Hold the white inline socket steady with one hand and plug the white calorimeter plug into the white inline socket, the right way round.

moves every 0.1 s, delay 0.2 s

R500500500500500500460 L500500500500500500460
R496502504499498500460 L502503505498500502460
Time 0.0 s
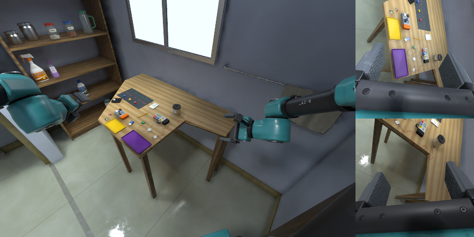C541 R553616369432546556520438576094 L402586372486549586574448542094

R490505510497496500460 L504509514495500505460
R480510519494492501460 L507517527491500509460
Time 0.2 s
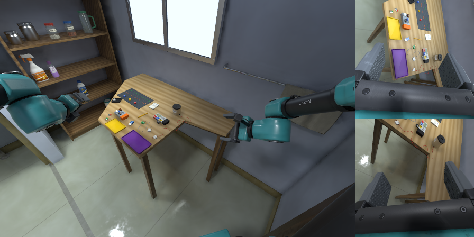C541 R552616370430547554519439577078 L403587373485550585575450543079

R471514527491489501466 L511524537486500512465
R464517532490487502500 L516532544481500514500
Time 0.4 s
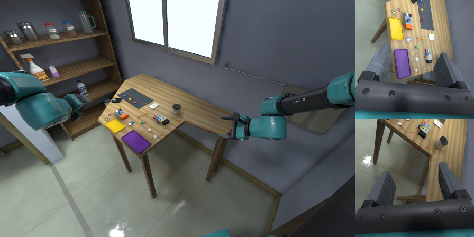C541 R548618373428548550516442580065 L404590378482554582578457546066

R460516532490487505500 L518535544479502514500
R458518532489486505500 L521539544477504512500
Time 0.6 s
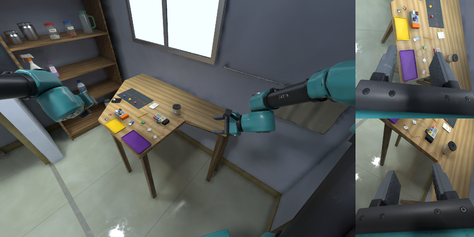C541 R541621380423551539509448585047 L407597387476562574582472551048

R458518530490487504500 L522540540476505510500
R457521530490488504500 L525542538476506508500
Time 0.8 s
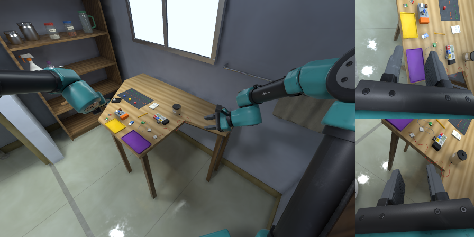C541 R530626389416550523499457590040 L413607398470574560586493551040

R457522528489488503500 L526544536476508506500
R458523525489488501500 L526544533476509503500
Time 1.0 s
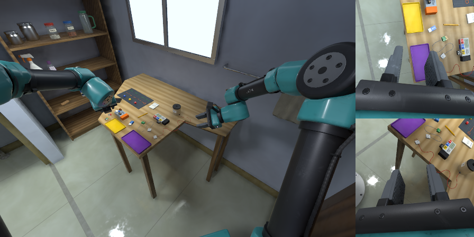C541 R523630394414549514494463593040 L417614405468580550587504548040

R457526525490489500500 L529547533476511501500
R458527523490490499500 L531546530478512498500
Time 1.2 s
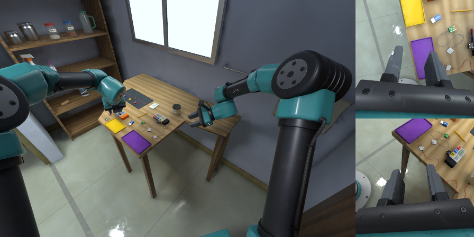C541 R511636401413549499483473595040 L425627413469589533591517538040

R458528523490490498500 L531546528479512496500
R457530522491491497500 L532548527480513493500
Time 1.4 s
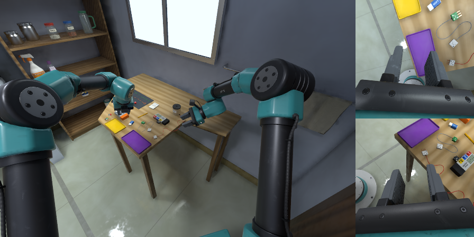C541 R505640405413549491478478595040 L430634418472593524593520530040

R459530520492492496500 L533547525482514491500
R460531519493492495500 L533547524484515489500
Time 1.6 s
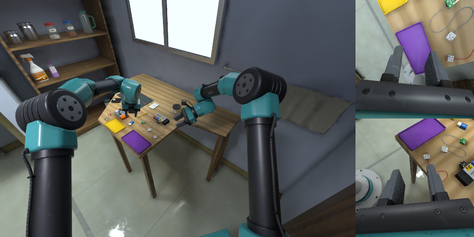C541 R493648411416550479469487594040 L438646425480598509597519515040

R463530517494493495500 L532544521487515488500
R469525514495495495500 L526535517491513490500
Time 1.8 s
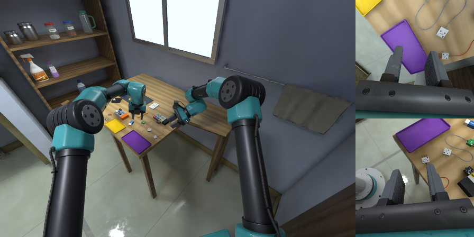C541 R487654414419552473464492593040 L444654429487599500599513504040

R476520510496496496500 L521528513494510492500
R486511506498498498500 L513517508498506494500
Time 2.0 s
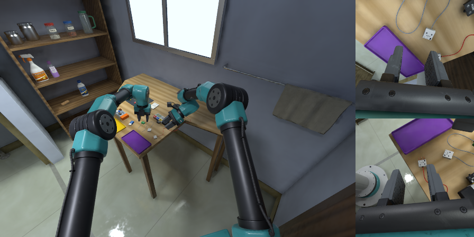C541 R478660418423554466459499591040 L451664433495600493600504492040

R494505503
L501501501
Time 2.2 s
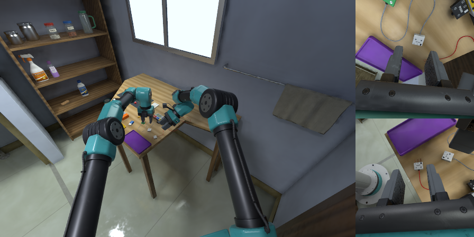C541 R476662419424554464458500591040 L454667435499600491599500488040

L500500500500500500500
hold
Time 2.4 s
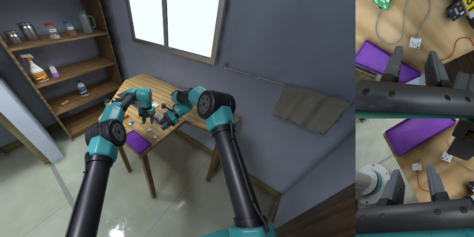C541 R476662419424554465458500591040 L454667435499600492599500488040

hold
L501512502
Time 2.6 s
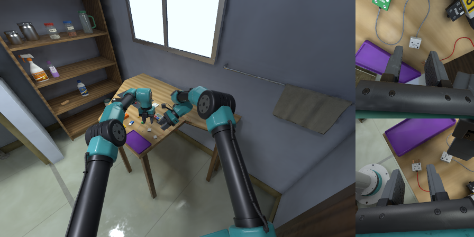C541 R476662419424554465458500591040 L454667435499600491599500488040

L502525503500501500500
L502532502
L501529501500501500500
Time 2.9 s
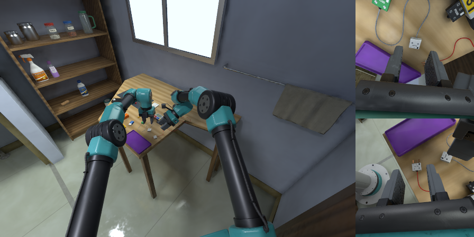C541 R476662419424554465458500591040 L454672435499600491599500488040

L501522500
L500513500
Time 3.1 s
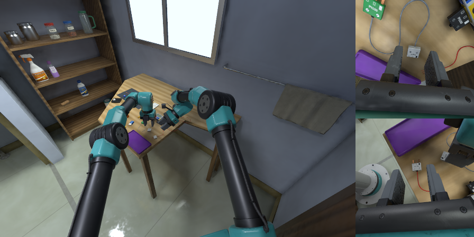C541 R476662419424554465458500591040 L455677435499600491599500487040

L500506500
hold
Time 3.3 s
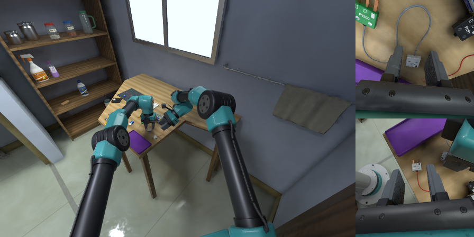C541 R476662419424554465458500591040 L455681435499600491599500487040

hold
L500500500500500500461
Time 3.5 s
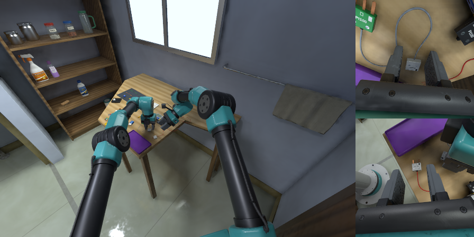C541 R476662419424554465458500591040 L455682435499600491599500487040

hold
hold
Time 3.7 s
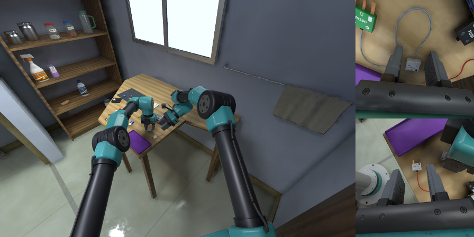C541 R476662419424554465458500591040 L455682435499600491599500487040

hold
hold
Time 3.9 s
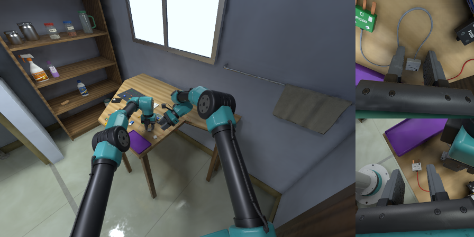C541 R476662419424554465458500591040 L455682435499600491599500487025

hold
hold
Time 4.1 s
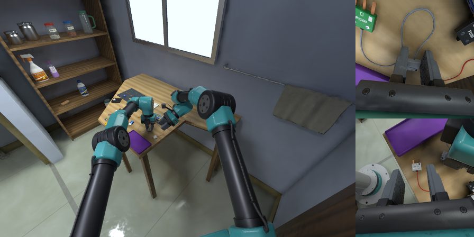C541 R476662419424554465458500591040 L455682435499600491599500487024

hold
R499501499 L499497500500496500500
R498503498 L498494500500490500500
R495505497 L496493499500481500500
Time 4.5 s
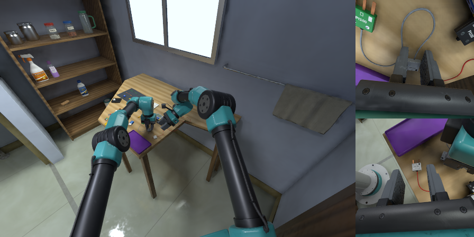C541 R476663419424554465458500591040 L454682435499600491599500489024

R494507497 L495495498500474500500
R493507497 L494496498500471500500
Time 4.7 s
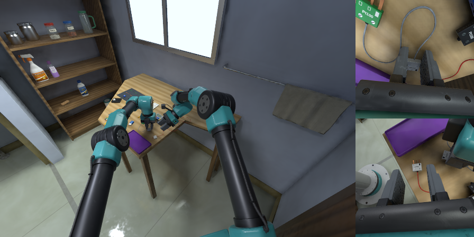C541 R475664418424554465458500591040 L453680435501600491600500507024

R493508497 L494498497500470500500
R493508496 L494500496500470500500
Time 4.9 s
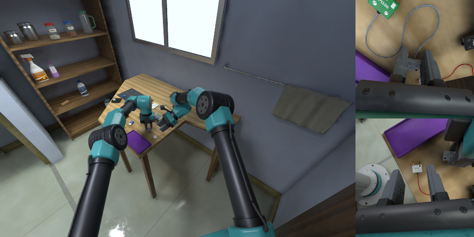C541 R473665418424554465458500591040 L452679435502600492597500524024

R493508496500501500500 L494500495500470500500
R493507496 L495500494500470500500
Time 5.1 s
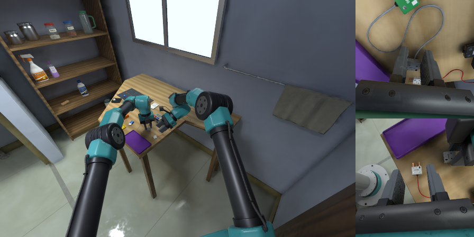C541 R472667417424554465458500591040 L451679434504600493587500550024

R493508496 L496500494500470500500
R493508496 L497499493500470499500
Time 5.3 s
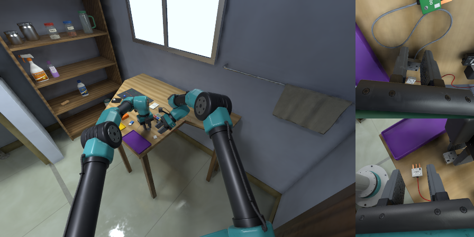C541 R470669416423554465459500591040 L450679432506600494573500568024

R493508497 L498500492500470499500
R493507497 L498500492500470500500
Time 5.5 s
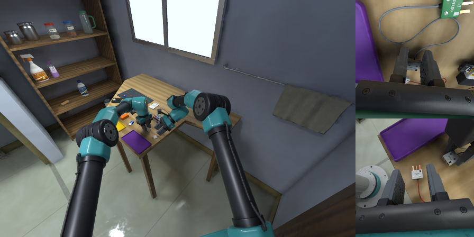C541 R469670415423554465459500591040 L449679431507600495560500580024

R493508497 L498501492500470500500
R493507496 L499502492500470500500
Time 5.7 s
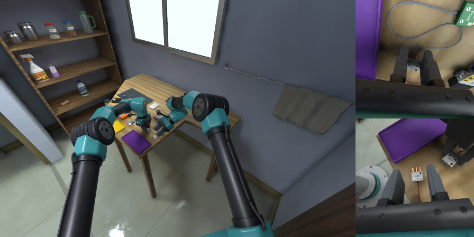C541 R467672415423554465459500591040 L449679429508600497536500593024

R494507496500501500500 L500504492500472500500
R495506497 L501507493500478500500
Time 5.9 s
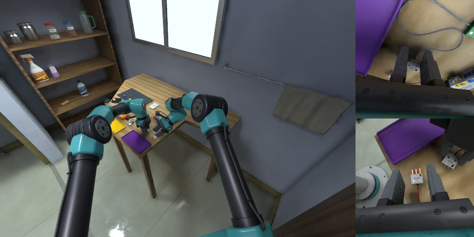C541 R465674414423554466459500591040 L449680427509600499514500599024

R496504498 L501507496500486500500
R498502499 L500505498499493500500
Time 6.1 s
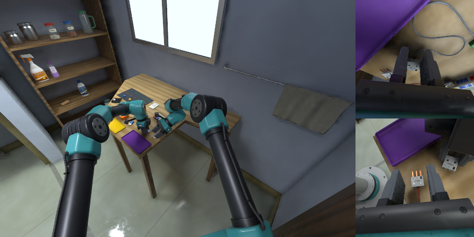C541 R465675413423554466460500591040 L449681426509600500502500600024

hold
hold
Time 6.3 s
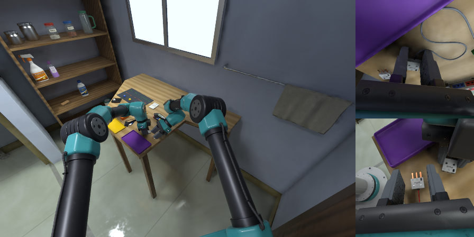C541 R464675413423554466460500591040 L449682426509600500495500600024

hold
R500504500500499500500
R500508500
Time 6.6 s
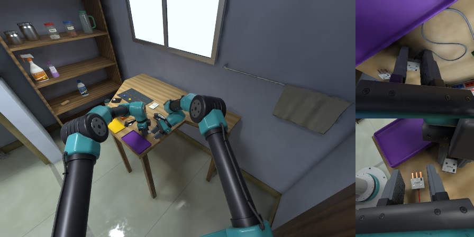C541 R464675413423554466460500592040 L449682426509600500496500600024

R500509500
R500506501
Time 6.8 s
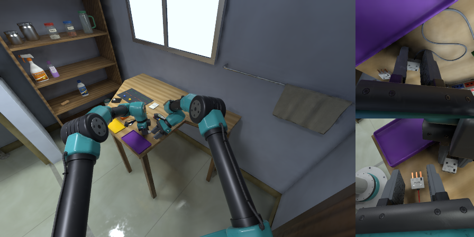C541 R464678413423554465459500591040 L449682426509600500496500600024

R500504500
hold
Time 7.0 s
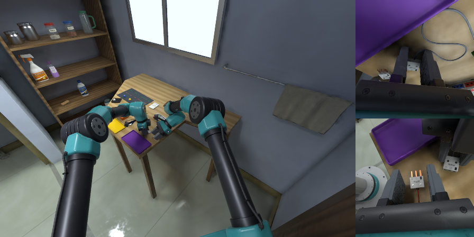C541 R464679413423554465459500591040 L449682426509600500496500600024

R500501500500500499461
hold
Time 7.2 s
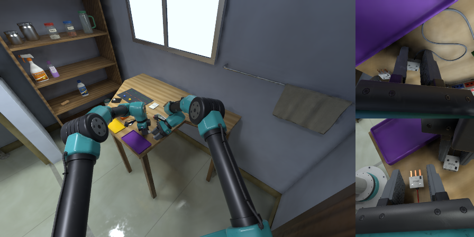C541 R464679413423554465459500591040 L449682426509600500496500600024

hold
hold
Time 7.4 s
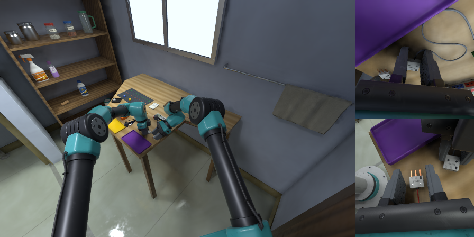C541 R464679413424555466459500591028 L449682426509600500496500600024

hold
hold
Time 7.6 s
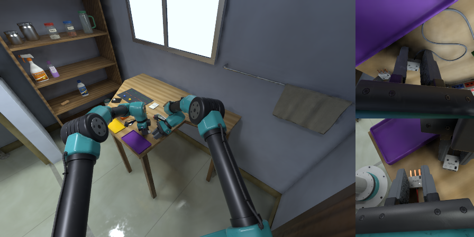C541 R464679413424555466459500591023 L449682426509600500496500600024

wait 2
R501498508500508500500
R503495517500517500500
R503495523500522500500
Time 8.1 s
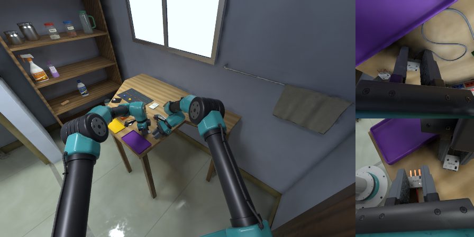C541 R464679414423555466460500592023 L449682426509600500496500600024

R501498523500522501500
R495502520500516501500
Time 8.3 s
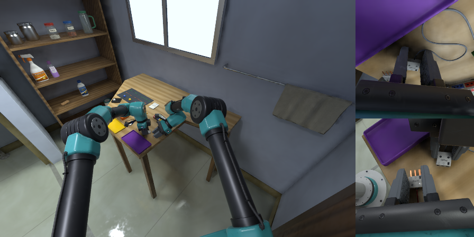C541 R465677419418555482479501598023 L449682426509600500496500600024

R489505516500510500500
R490505509
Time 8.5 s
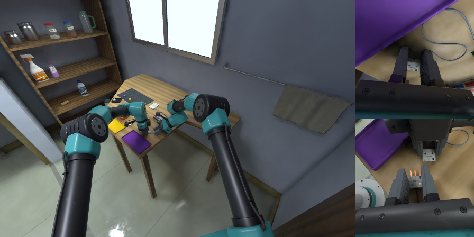C541 R465677423416554491489500599023 L449682426509600500496500600024

R496502503501502500500
hold
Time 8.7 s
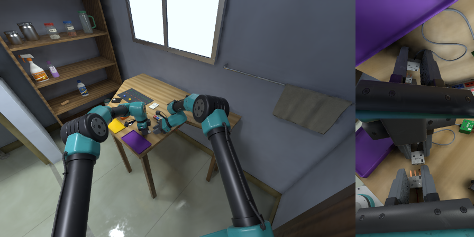C541 R462679426416554495495500600023 L449682426509600500496500600024

hold
hold
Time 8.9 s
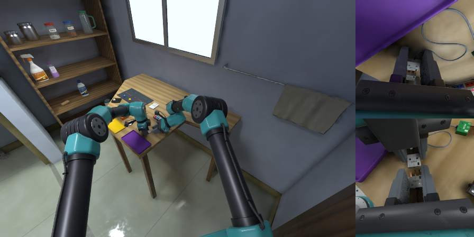C541 R462679426416554497496500600023 L449682426509600500496500600024

R498501500 L500501500
R496501499
R494501499
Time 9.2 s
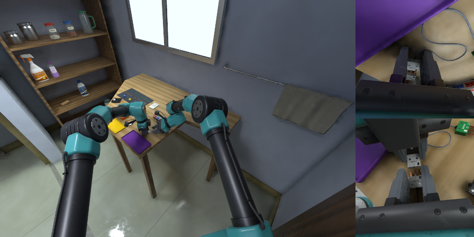C541 R462679426416554497496500600023 L449682426509600500496500600024

R493501500500500500500
R493501500
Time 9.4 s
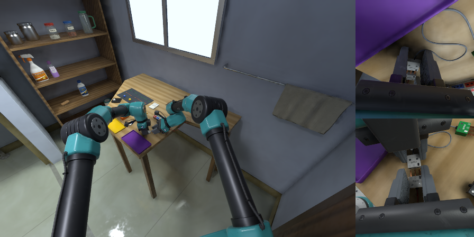C541 R461679426416554497496500600023 L449682426509600500496500600024

R493501499
R492501499 L501501500
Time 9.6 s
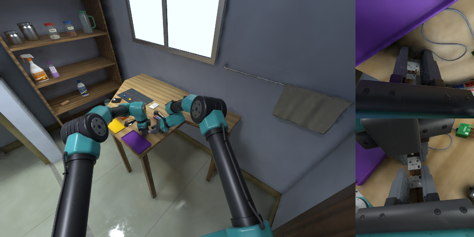C541 R460679426416555496496500600023 L449682426509600500496500600024

R491501499
R501500500500500500500 L500500500
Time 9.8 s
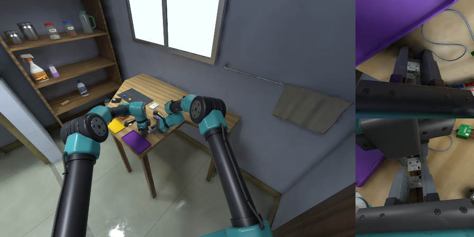C541 R459679426417555496496500600023 L448682426508600500496500600024

hold
R502501500500500501500
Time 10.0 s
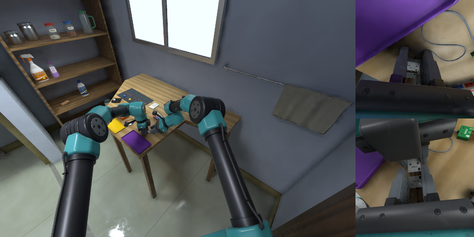C541 R459679426417555496496500600023 L448682426508600500496500600024

hold
hold
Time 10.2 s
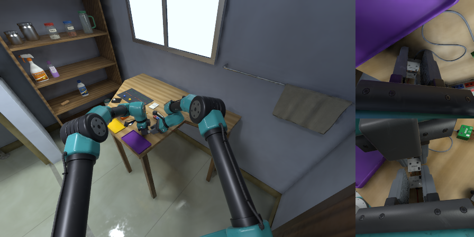C541 R460679426417555496496500600023 L448682426509600500496500600024

hold
hold
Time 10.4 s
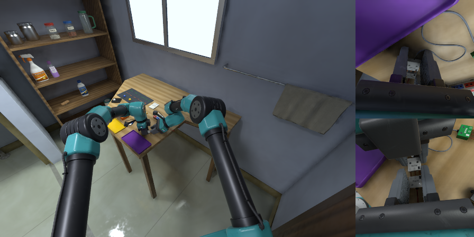C541 R459679426416555496496500600023 L448682426508600500496500600024

R499500500
hold
R497500500
R494500500
R493500499
R492500499
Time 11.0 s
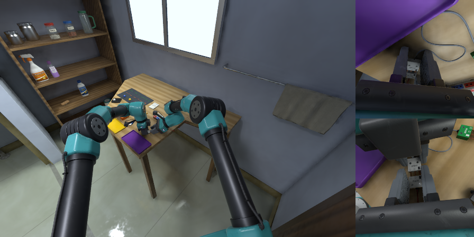C541 R459679426417555496496500600023 L448682426508600500496500600024

R492500499
R491500499
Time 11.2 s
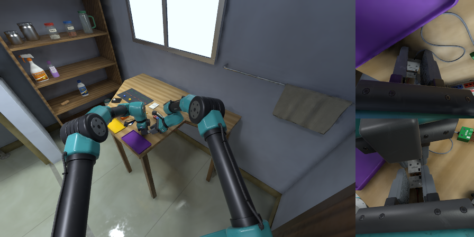C541 R458679426417555496496500600023 L448682426508600500496500600024

R491500499
R490500499
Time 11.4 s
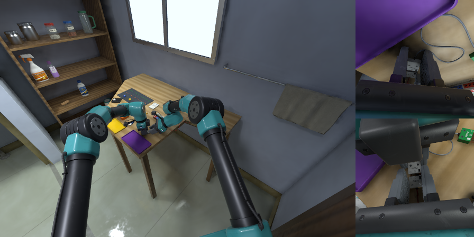C541 R457679426417556496496500600023 L447682426508600500496500600024

R489500499
R490500499
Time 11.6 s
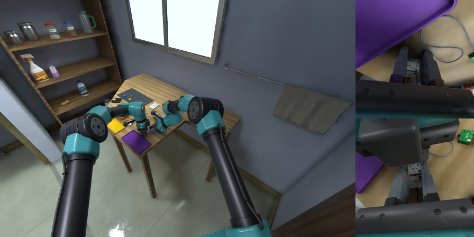C541 R456679426417556496496500600023 L447682426508600500496500600024

hold
hold
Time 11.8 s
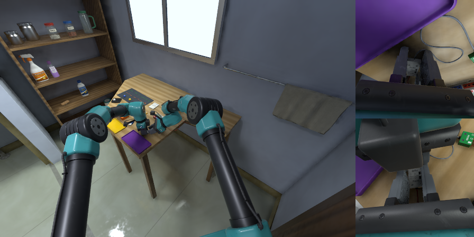C541 R455679426417556496496500600023 L447682426508600500495500600024

hold
R496500499
R500500499
R503500499
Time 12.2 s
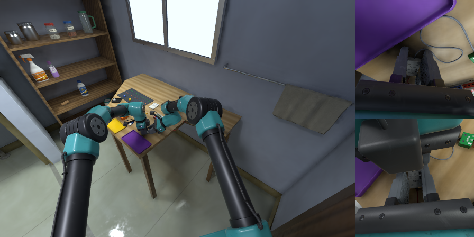C541 R455679426417556496496500600023 L447682426508600500496500600024

R504500500
hold
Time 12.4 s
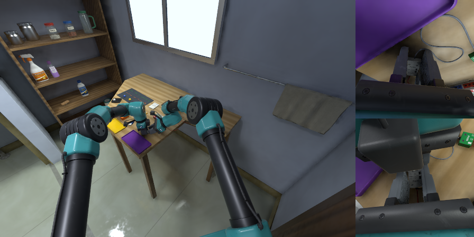C541 R456679426417555496496500600023 L448682426508600500496500600024

R501500500
hold
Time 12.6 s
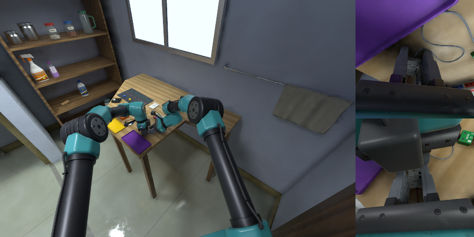C541 R457679426416555496496500600023 L449682426508600500496500600024

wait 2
R500500500500500500515 L500500500500500500515
hold
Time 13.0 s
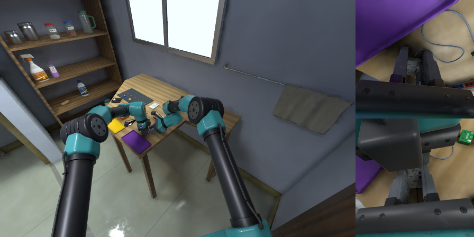C541 R457679426416555496496500600023 L449682426509600500496500600024

hold
hold
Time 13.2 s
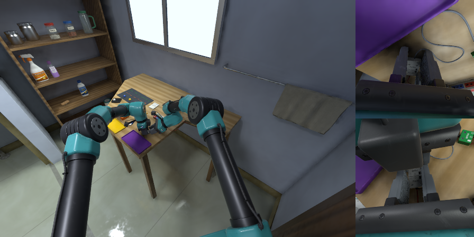C541 R457679426416555496496500600035 L449682426508600500496500600038

R501498500 L499498500
R506487500 L495487499
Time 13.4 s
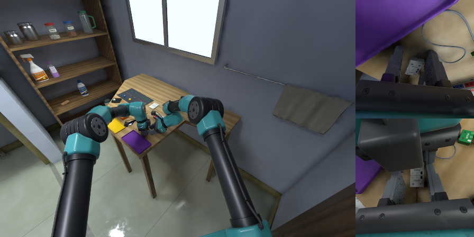C541 R457679426416555496496500600038 L449682426508600500496500600039

R512474499 L489475498
R521468497 L482469495
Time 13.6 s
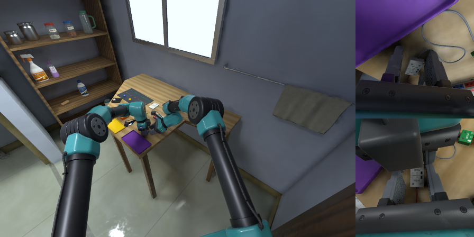C541 R458677426416555496496500600038 L448680426508600500496500600039

R527468495 L476468492
R530468495 L474467491
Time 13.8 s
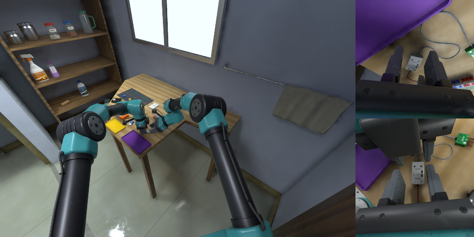C541 R460671425416555497496500600038 L445675425508600500496500600039

R529469494 L474468491
R528471495 L475471492
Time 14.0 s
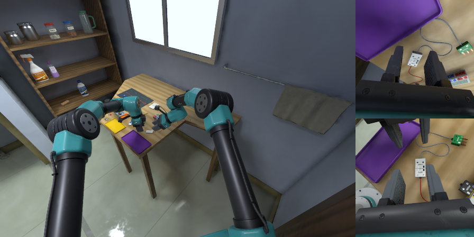C541 R468663424416555497496500600038 L438666423509600500496500600039

R523475496 L479476493
R513486498 L489486496
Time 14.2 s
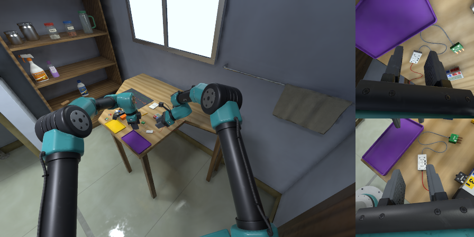C541 R474656423416555497496500600038 L433659421509600500496500600039

R505495499 L496494498
hold
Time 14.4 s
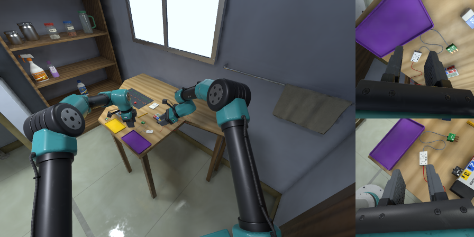C541 R478652422416555497496500600038 L430656420509600500496500600039

hold
hold
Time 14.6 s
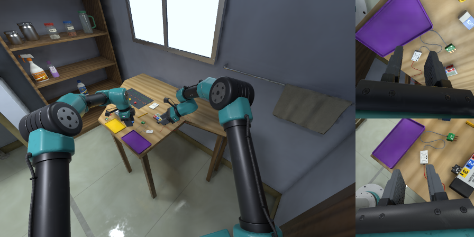C541 R478652422416555496496500600038 L430656420509600500496500600039

hold
hold
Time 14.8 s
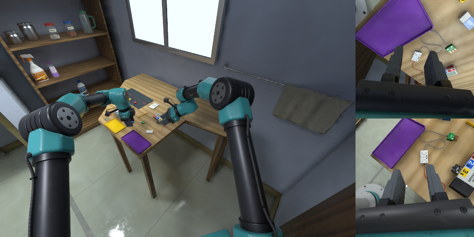C541 R478653422416555496496500600038 L430656420509600500496500600039

hold
hold
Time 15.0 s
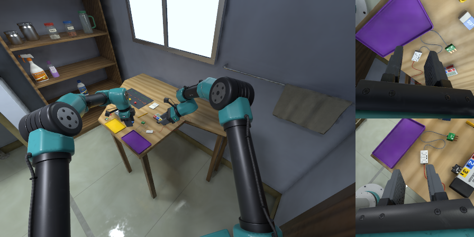C541 R478653422416555496496500600038 L430656420509600500496500600039

hold
hold
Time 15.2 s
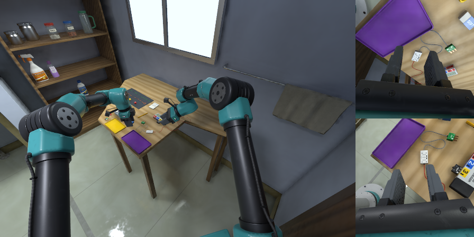C541 R478653422416555496496500600038 L430656420509600500496500600039

hold
hold
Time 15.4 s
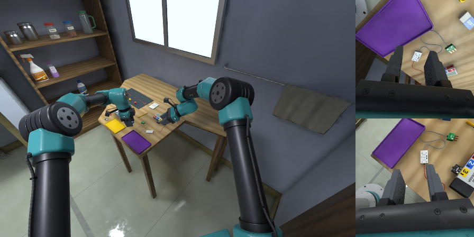C541 R478653422416555496496500600038 L430656420509600500496500600039

done
